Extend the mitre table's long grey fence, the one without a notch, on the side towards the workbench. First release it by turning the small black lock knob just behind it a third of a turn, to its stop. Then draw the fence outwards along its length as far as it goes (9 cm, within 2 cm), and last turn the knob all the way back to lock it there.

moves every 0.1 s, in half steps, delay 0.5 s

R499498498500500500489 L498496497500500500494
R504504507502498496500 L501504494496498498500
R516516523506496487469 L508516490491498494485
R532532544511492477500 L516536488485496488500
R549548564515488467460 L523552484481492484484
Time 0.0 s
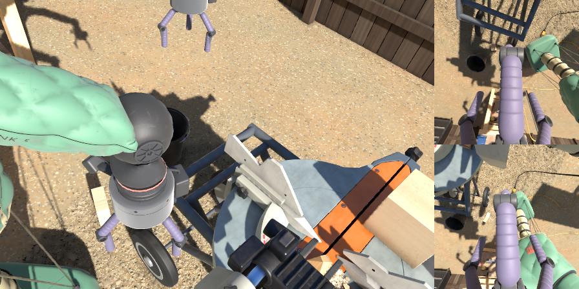C548 R485632311500600500498500400102e415529279 L493620431500600500498500400102e410530419

R559556576518486461460 L530560479476490480500
R566560584520486457460 L533564477473490479487
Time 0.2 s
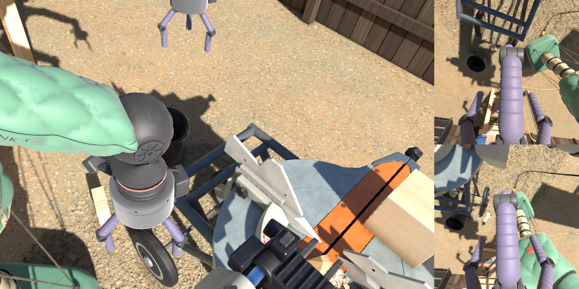C548 R485632311500600500498500400102e415529279 L493620431500600500498500400102e410530419

R566560584522486456470 L535566476472490477500
R566562584523486453470 L534566475472490477487
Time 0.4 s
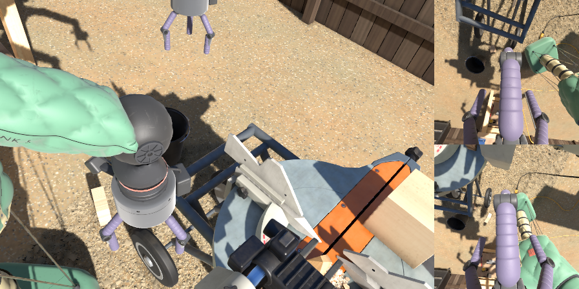C548 R487634313504600502499502400101e415529279 L494621430502600497498497400087e411531420

R566560584523486453500 L535564474472490477500
R565558582524484455500 L535560474473490479500
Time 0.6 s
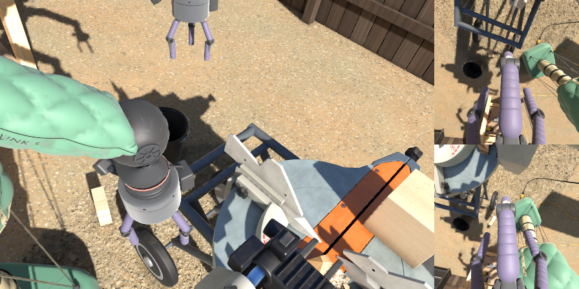C548 R491638318513599506503506400072e416530280 L496626429506599491500491400077e412532421

R558556579521484459488 L534556475474490481494
R552550569519486462500 L530550477477492481500
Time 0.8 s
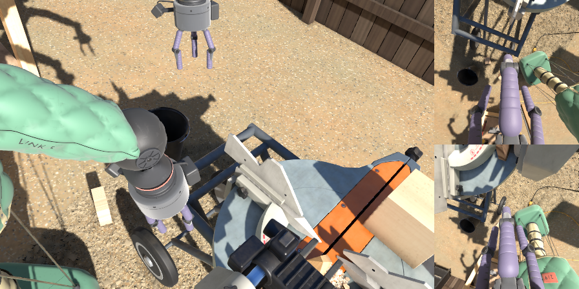C548 R497644325524596512508510401038e419533283 L500632427513598484503483401067e413534422

R545544562517488466500 L526544477480492482500
R541540555518490468500 L524540478481492484500
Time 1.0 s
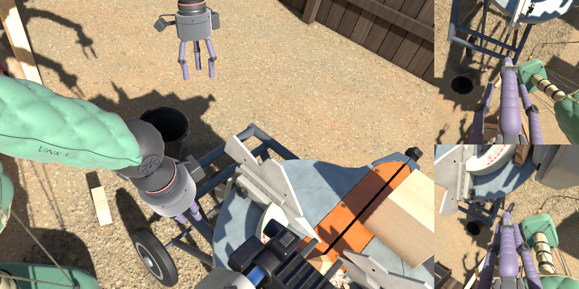C548 R503649332536592518513514402014e422537285 L503638425519595476504475403057e414537424

R541540552516490469500 L522538479481492484500
R540542550516490469500 L524540478482494485500
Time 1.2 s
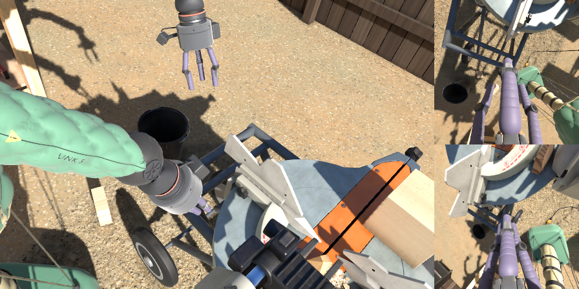C548 R509654339546585525520518404010e424543287 L506643423525592469505467406055e416541426

R544544553515490467500 L527540476481494484500
R548548555517490466500 L529542475480492482500
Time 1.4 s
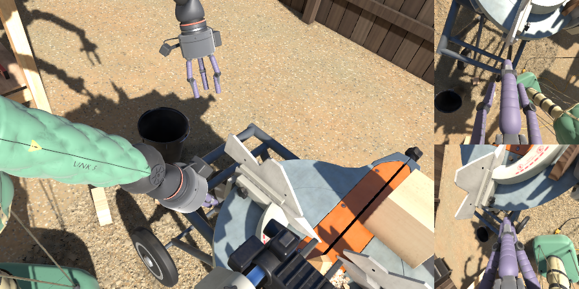C548 R513659345553579531526520406002e425551290 L508648421530588464506460408051e418544427

R551550556517488463500e497646537 L529544470478492483500
R550548551517488463500e514632534 L531540469478492483500
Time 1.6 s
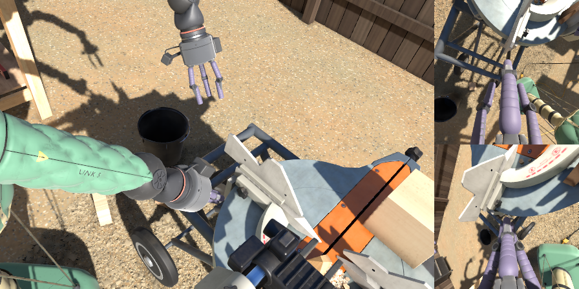C548 R517662350558572537530522407002e423561293 L511651420535585460506455411051e419547429

R547546546516490464500e527618533 L529536470481492484500
R540536534513494471500e528594527 L522526475484494486500
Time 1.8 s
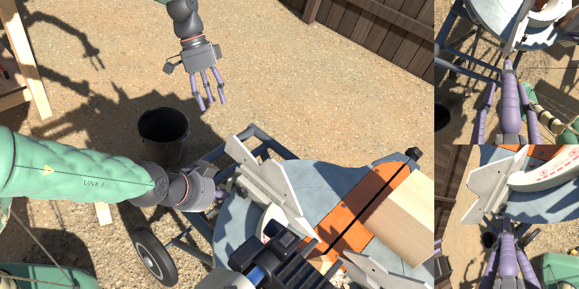C548 R521666355563566541535523409002e421571295 L513655418539581456505450414051e421550430

R527526521511496479500e525568518 L516518481489496490500
R515512509506498487500
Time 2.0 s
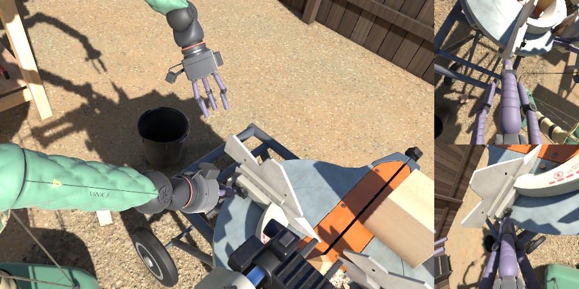C548 R525671360567558546540524412002e419583298 L515659416543576452505445417051e423554431

hold
L498498497499498498500
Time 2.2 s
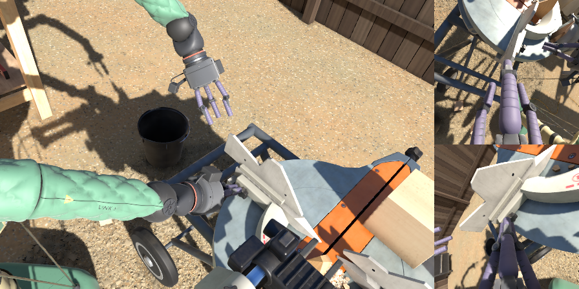C548 R530675364571549551546524414002e420594301 L518663413548571448504439421051e425559431

hold
L498496497
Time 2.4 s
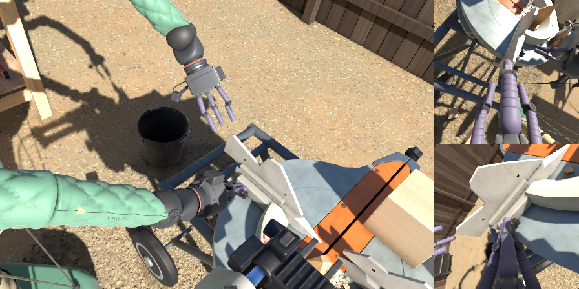C548 R533679368573541554549523416002e422602304 L520665411551567446503436424051e427562431

L498496497
hold
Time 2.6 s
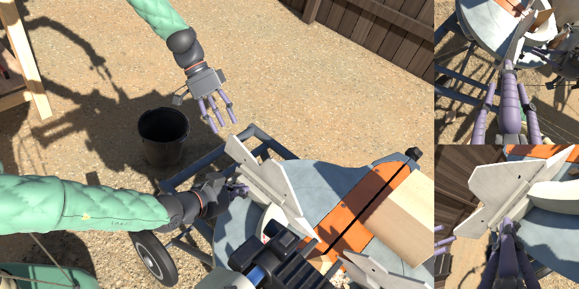C548 R535680368574538555551523417002e423606304 L521666411552565445502434425051e427564431

hold
R496496498
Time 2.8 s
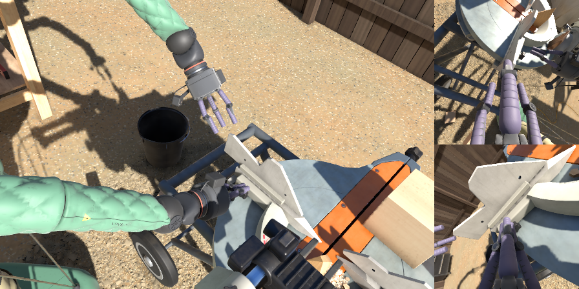C548 R535680368574537556551522417002e423607305 L521666411553565445503434425051e427565431

R493494497 L495494496
L494492494
R495492496
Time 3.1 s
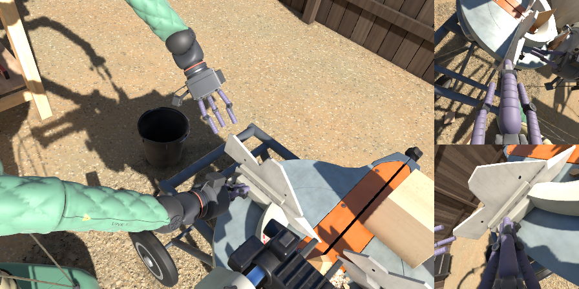C548 R535680368574537555551522417002e424607305 L521666410553565445503434425051e427565431

hold
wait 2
R507502507e517508508 L504500495500502500500
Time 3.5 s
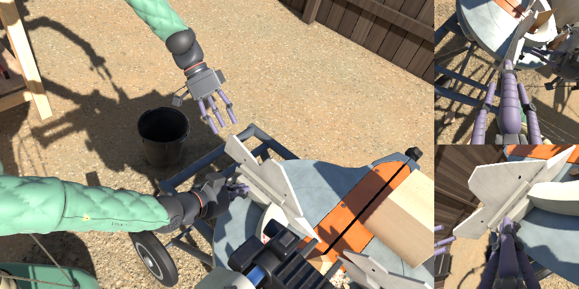C548 R535680368574537555551522417002e423607305 L521666410553565445503434425051e427565431

R513508518e530508514 L511504491
R513514520 L517510485
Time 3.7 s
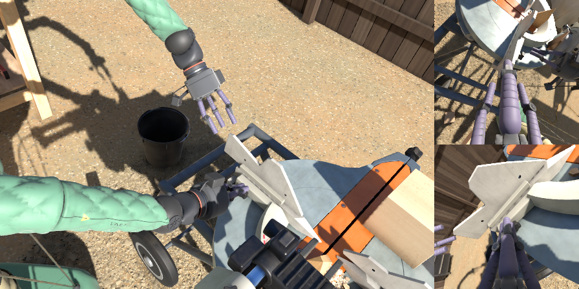C548 R534680368574537555551522417002e423607305 L521666410553565445503434425051e427564431

R505516516 L518516480
R499512510497498499500 L519518477499500498500
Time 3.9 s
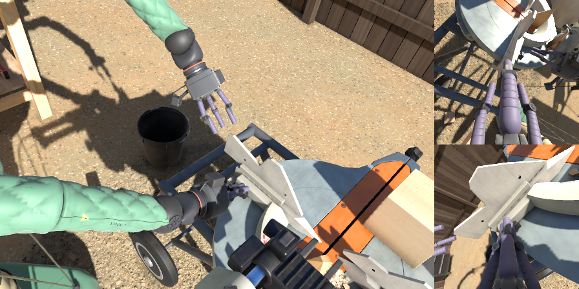C548 R534680368574537555551522417002e423607304 L521666410553565445503434425051e427564431

R494508506495498496500e511506507 L519520477
R491504505490496492500e513500506 L518524475
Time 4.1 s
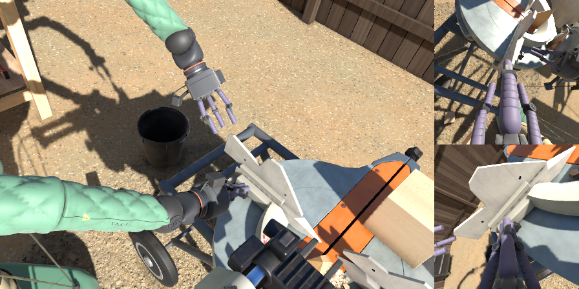C548 R535680369574537555551522417002e424607305 L521666410553565445502434425051e427564431

R488504507486492490500e509496504 L520522476
R486504511479490485500e507498507 L520522476
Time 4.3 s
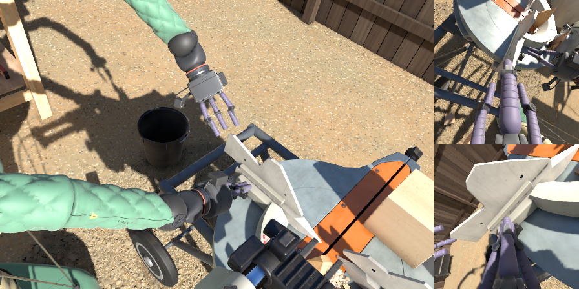C548 R537682371574537556551522417002e426607306 L523667409552565444502434425051e428566431

R482506513475486482500e507500507 L519520477
R479510515471484480500e505502509 L515518482
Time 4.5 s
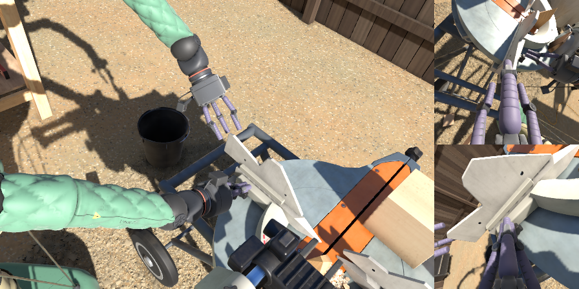C548 R537683372574538556551522417002e427608307 L525669407553564444502434425051e430568430

R479514515469484479500e506504510 L512514485
R479518515469484479500e506504510 L510508489
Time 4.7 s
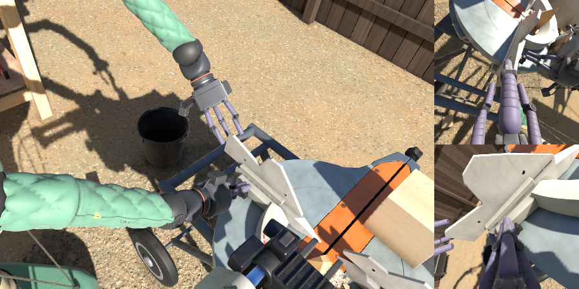C548 R536683372575537555553518417002e427608307 L526671405553564444502433425051e432570429

R481522512469484479500e508510509 L505504490500500500460
R484526508469484479500e511510507 L503502493500500500460
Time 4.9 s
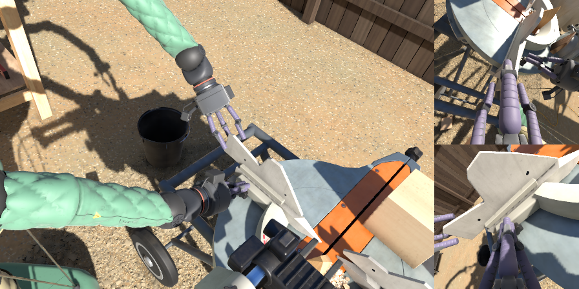C548 R536683373575537555556510418002e428607307 L528674403553564444501434425051e433572428

R488528503469484479500e509510504 L500500496500500500460
R492530498469484479500e507518503 L499496498500500500460
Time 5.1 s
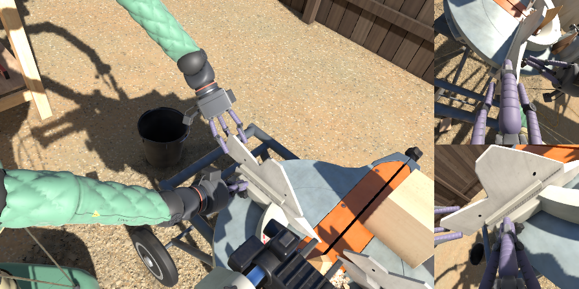C548 R535683374575537555560500420002e428607308 L530675401553564444502433425051e435574427

R496528493469486479500e504520502 L499496498500500500466
R500522488471488480500e506520501
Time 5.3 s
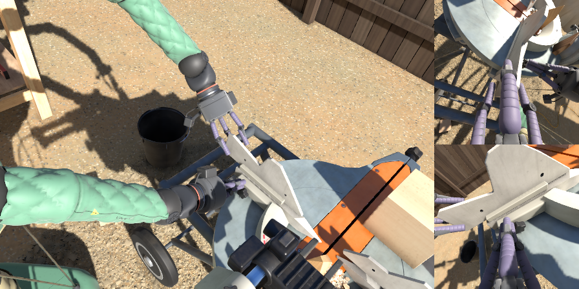C548 R533684375575537555563489423002e428607308 L530676401553564444502433425051e435576426

R503512486475490482500e509510499
R503508486484492489500e511502495
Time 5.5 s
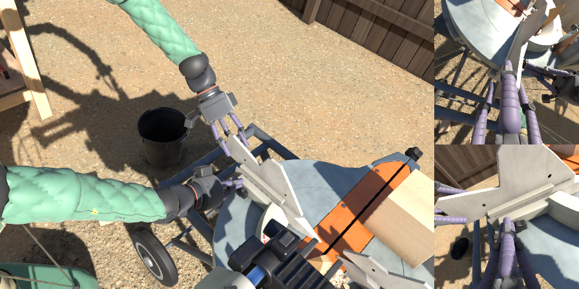C548 R532685377575536556565478427002e428607309 L530677400553564444502433425042e436576426

hold
hold
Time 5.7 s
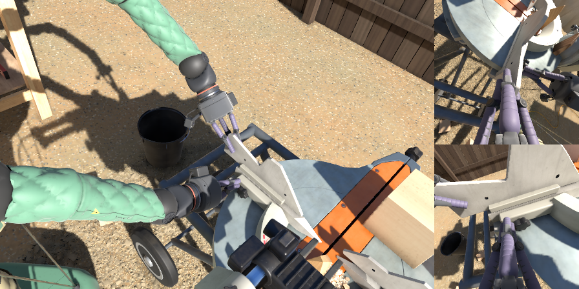C548 R531688378574537556567468433002e429607309 L531677401553564444502433426015e436576426

hold
hold
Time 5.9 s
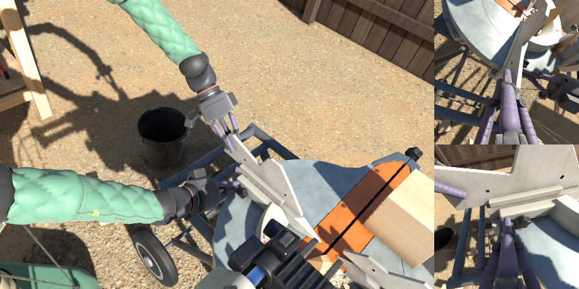C548 R530690378574537556567458439002e429609310 L531677401553564444502433426015e436576426

L500498496
hold
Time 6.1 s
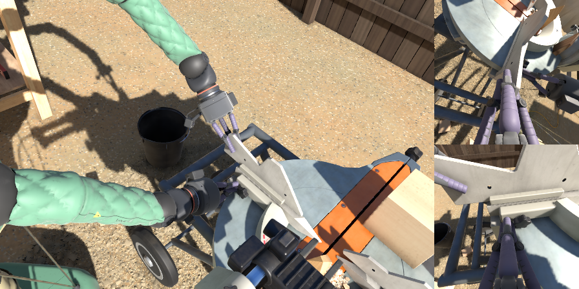C548 R530691377573537557568453443002e429609309 L531677401553564444502433426015e436576426

R507494489
hold
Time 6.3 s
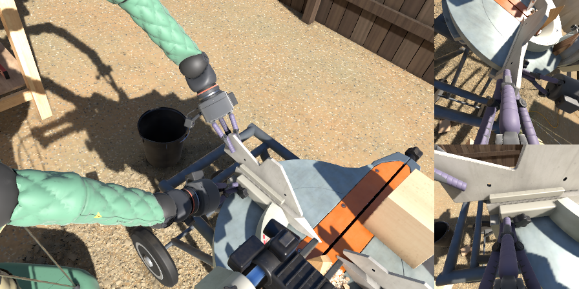C548 R530691377573538557568453444002e430609309 L531677401553564444502433426014e436576426

hold
L494498501
L486498508
L471498522
L458498538
L446498550
L440498556
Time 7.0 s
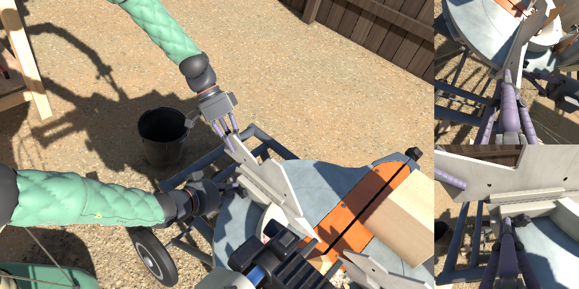C548 R530691377573538557568453444002e430609309 L531677401553564444502433426014e436576426

L442498555
L446498550
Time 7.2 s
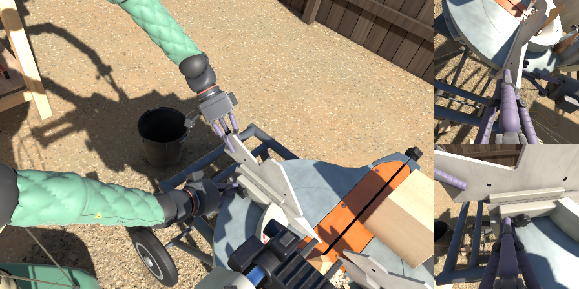C548 R530691377573538557568453444002e430609309 L530677401553564444502433426014e436576426

L456498539
L467498530
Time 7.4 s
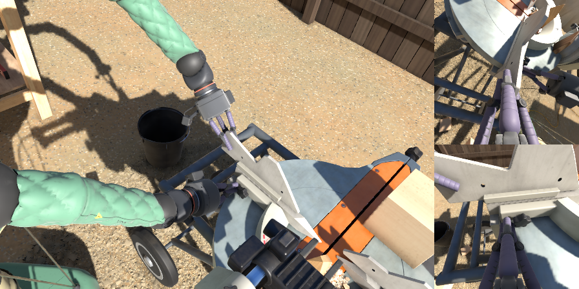C548 R530691377573538557568453444002e430609309 L528677404553564444502433426014e434575428

L477498519
L486498511
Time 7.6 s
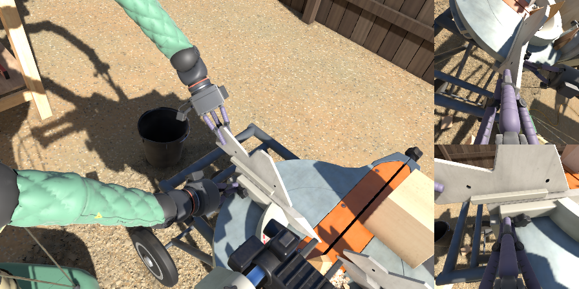C548 R530691377573538557568453444002e430609309 L523677408553564444502433426014e431574431

hold
L492498502
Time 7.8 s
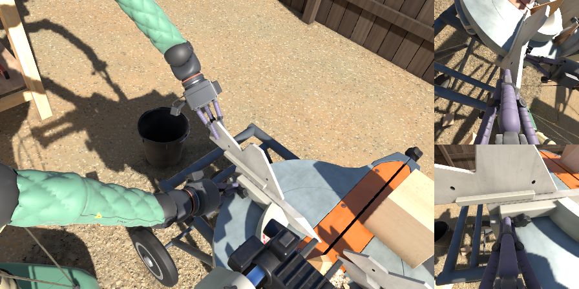C548 R530691377573538557568453444002e430609309 L519677413553564444502433426014e429573434

hold
hold
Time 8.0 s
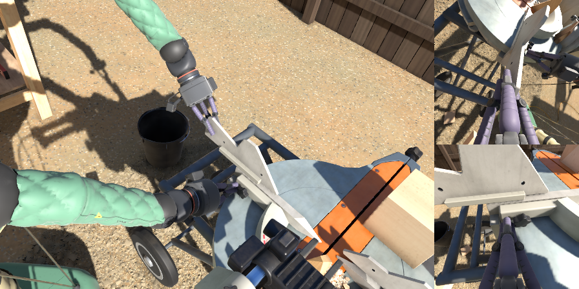C548 R530691377573538557568453444002e430609309 L516677416553564444502433426014e427572435

R506490491507506503500 L496498500
R506486491512510509500 L498498497
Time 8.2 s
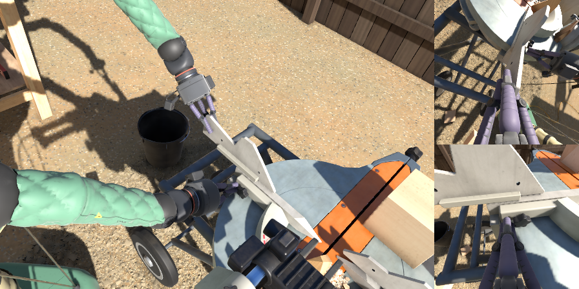C548 R530691377573538557568453444002e430609309 L515677417553564444502433426014e426572436

R507480493521514515500
R507476493526516519500
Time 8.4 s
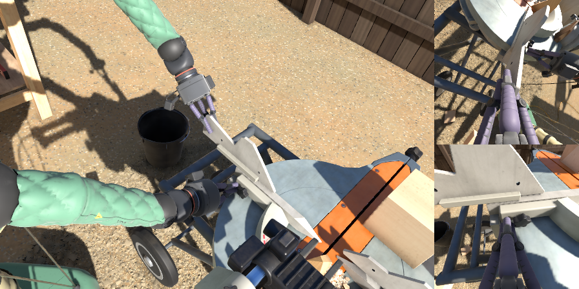C548 R530691377573538557568453444002e430609309 L515677417553564444502433426014e426572436

R509470492529518520500
R513468490531518521500
R516468488531518521500
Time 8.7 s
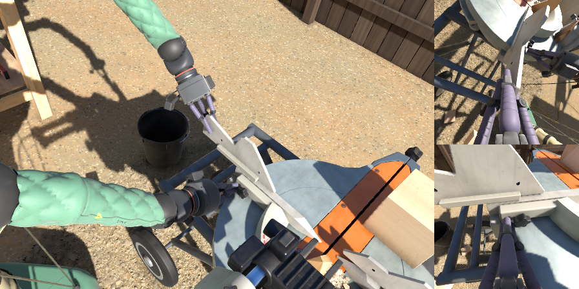C548 R530691377573538557568454443002e430609309 L515677417553564444502433426014e426572436

R518470484531518521500
R522472482531520521500
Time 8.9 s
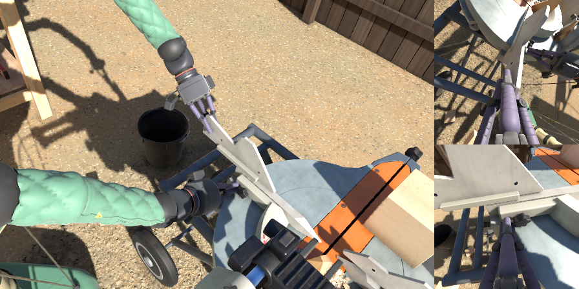C548 R530691377573538556568460439002e430608309 L515677417553564444502433426014e426572436

R524476478531520521500
R527482476531520523500
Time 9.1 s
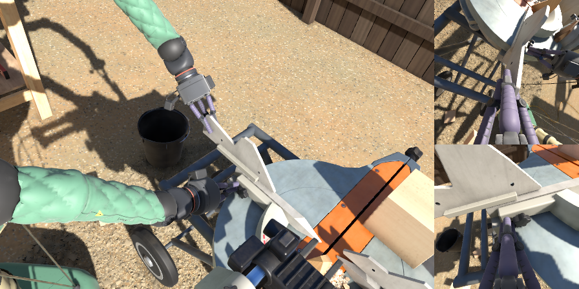C548 R530690377573539556568469433002e431606309 L515677417553564444502433426014e426572436

R525490475531518523500
R522500479531518523500
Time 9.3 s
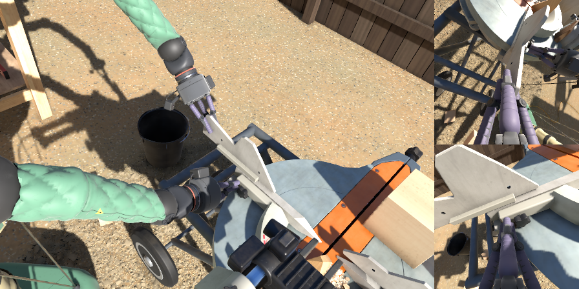C548 R531688377573539556566480428002e432604309 L515677417553564444502433426014e426572436

R516506483531516523500
R512508485528516523500
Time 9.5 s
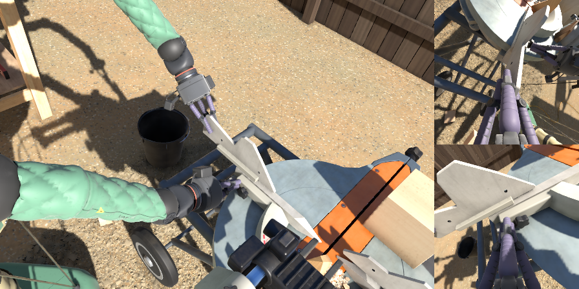C548 R531686377573538557564491424002e432602308 L515677417553564444502433426014e426572436

R507508489524512520500
R505508490516510514500
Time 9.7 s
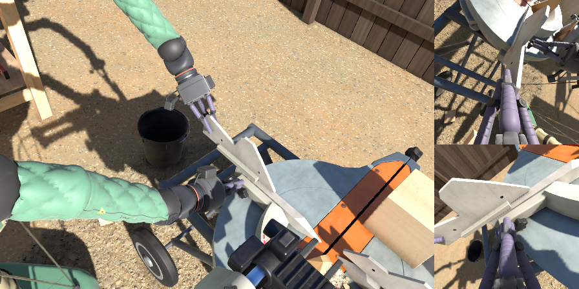C548 R533684375574537557560502420002e434601307 L515677417553564444502433426014e426572436

hold
R498506497502502503500
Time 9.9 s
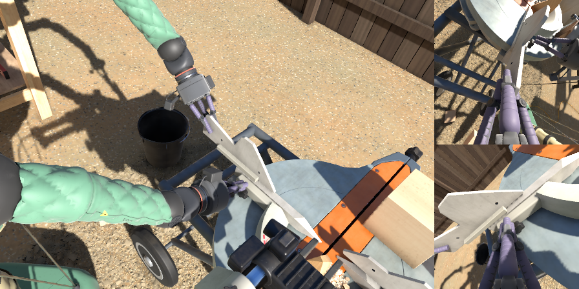C548 R535683373574537556556512418002e435600306 L515677417553564444502433426014e426572436

R496504498
hold
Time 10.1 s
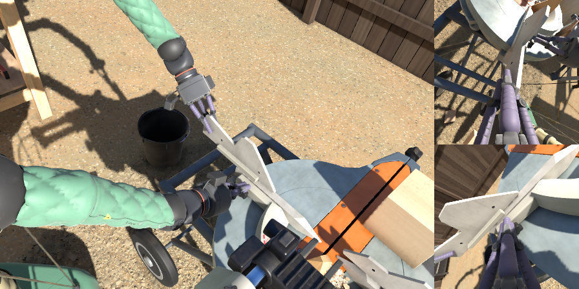C548 R536683372574537556551523417002e436601305 L515677417553564444502433426014e426572436

hold
R498494492498498501500 L498498497500500500536
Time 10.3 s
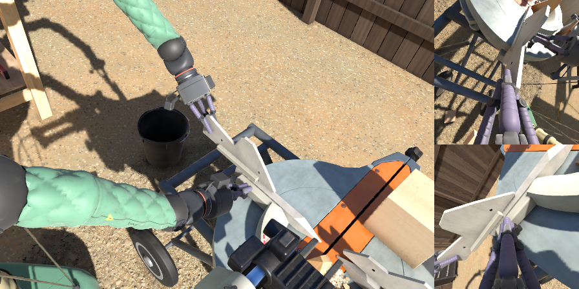C548 R537684371574537556547530417002e437601305 L515677417553564444502433426014e426572436

R498482485497498499500
R492470479
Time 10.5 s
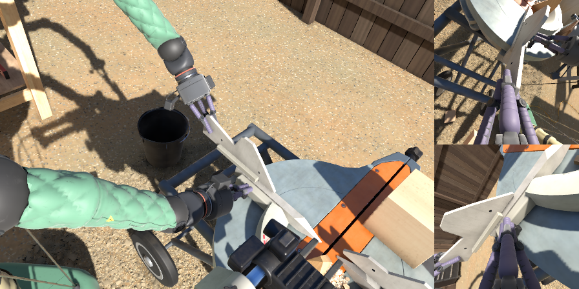C548 R538684371575537555546531417002e437601305 L515677417553564444502433426014e426572436

R484458477499500498513 L499496498
R470450474 L496492500
R459438469500500500534 L491484508
R452428464 L477470519
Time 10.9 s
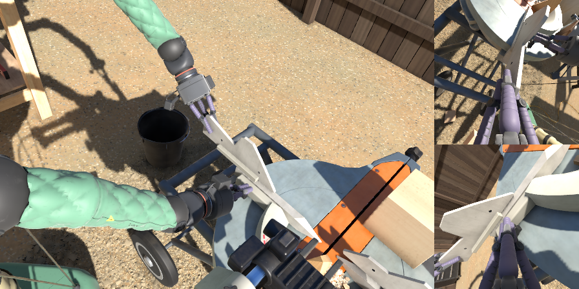C548 R538684371574537555546531417002e437600305 L515677417553564444502433426014e426572436

R447422460500500500540 L463456532
R447422460500500500531 L453442546
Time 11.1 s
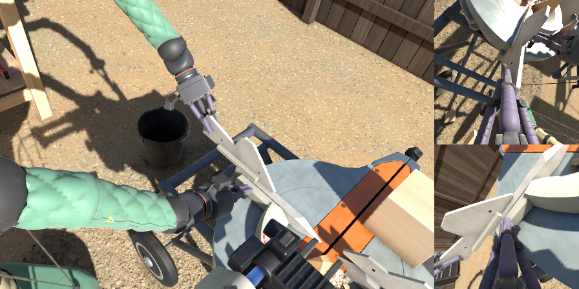C548 R537682369574538555547530417002e437598304 L515677417553564444502433426017e426572436

R449426463 L449436550
R461442470 L451440547
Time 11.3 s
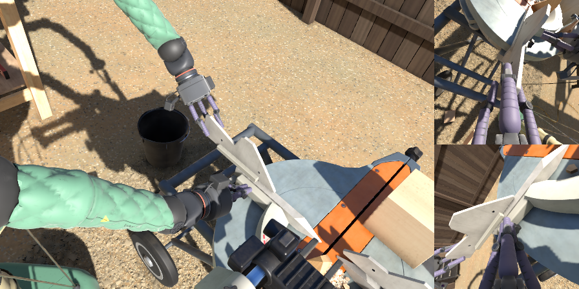C548 R535679367574538555546530417002e436594302 L515677417553564444502433426048e426572436

R473458479 L459450537
R485476488 L474466523
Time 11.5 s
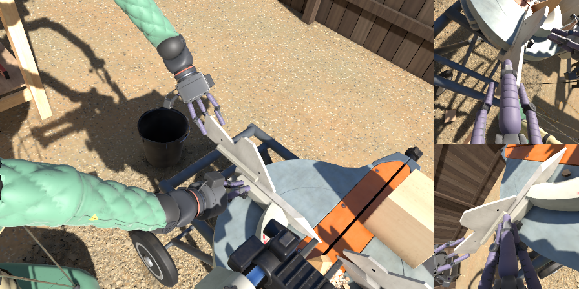C548 R532674364574538555546530417020e433587299 L514675418553564444502433426051e425570437

hold
hold
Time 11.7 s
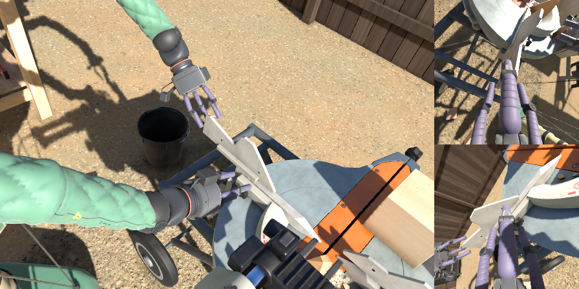C548 R527667361574538555546530417051e430580296 L510671422553564444502433426051e422566438

hold
hold
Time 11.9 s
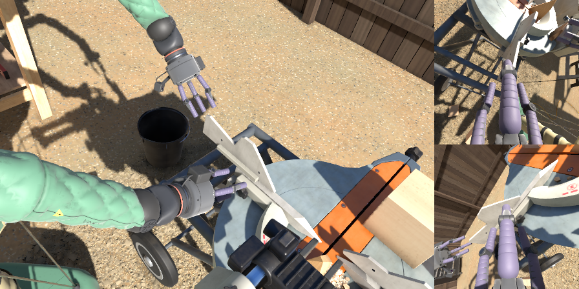C548 R523662359574538555546530417051e427574293 L506666426553564444502433426050e418562440

hold
hold
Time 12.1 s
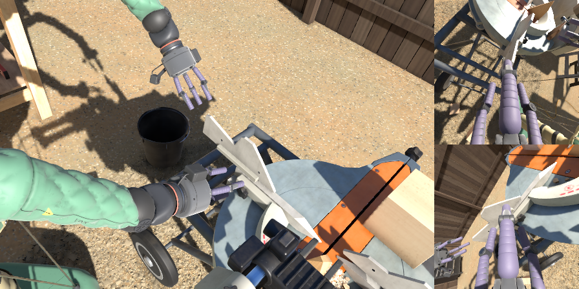C548 R522660357574538555546530417051e426572292 L504663429553564444502433426050e416559441

hold
hold
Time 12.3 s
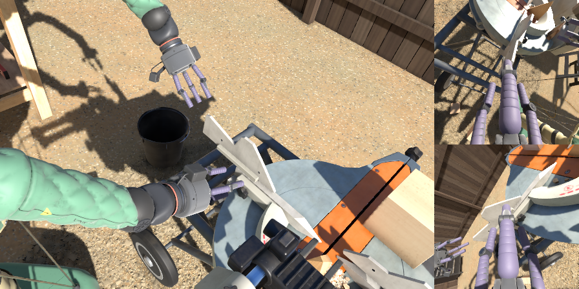C548 R522659357574538555546530417051e426572292 L503662429553564444502433426050e415559441

hold
hold
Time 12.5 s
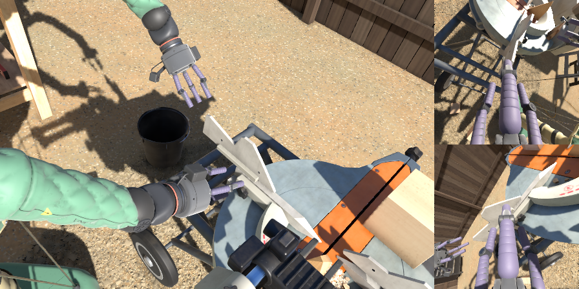C548 R522659357574538555546530417051e426572292 L503662429553564444502433426050e415559441

hold
hold
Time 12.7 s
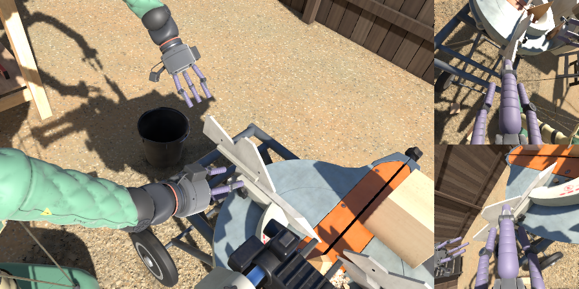C548 R522659357574538555546530417051e426572292 L503662429553564444502433426050e415559441

hold
hold
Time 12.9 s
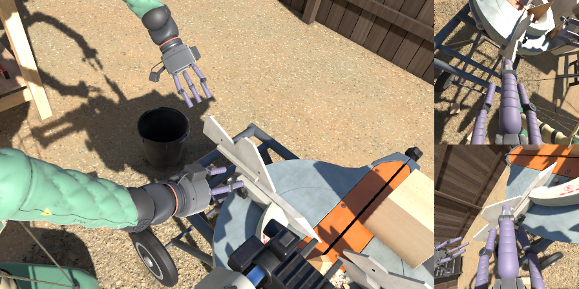C548 R522659357574538555546530417051e426572292 L503662429553564444502433426050e415559441

hold
hold
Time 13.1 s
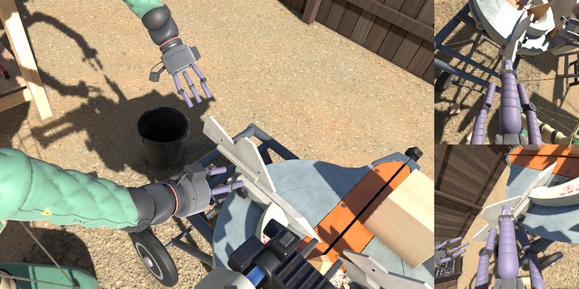C548 R522659357574538555546530417051e426572292 L503662429553564444502433426050e415559441

done
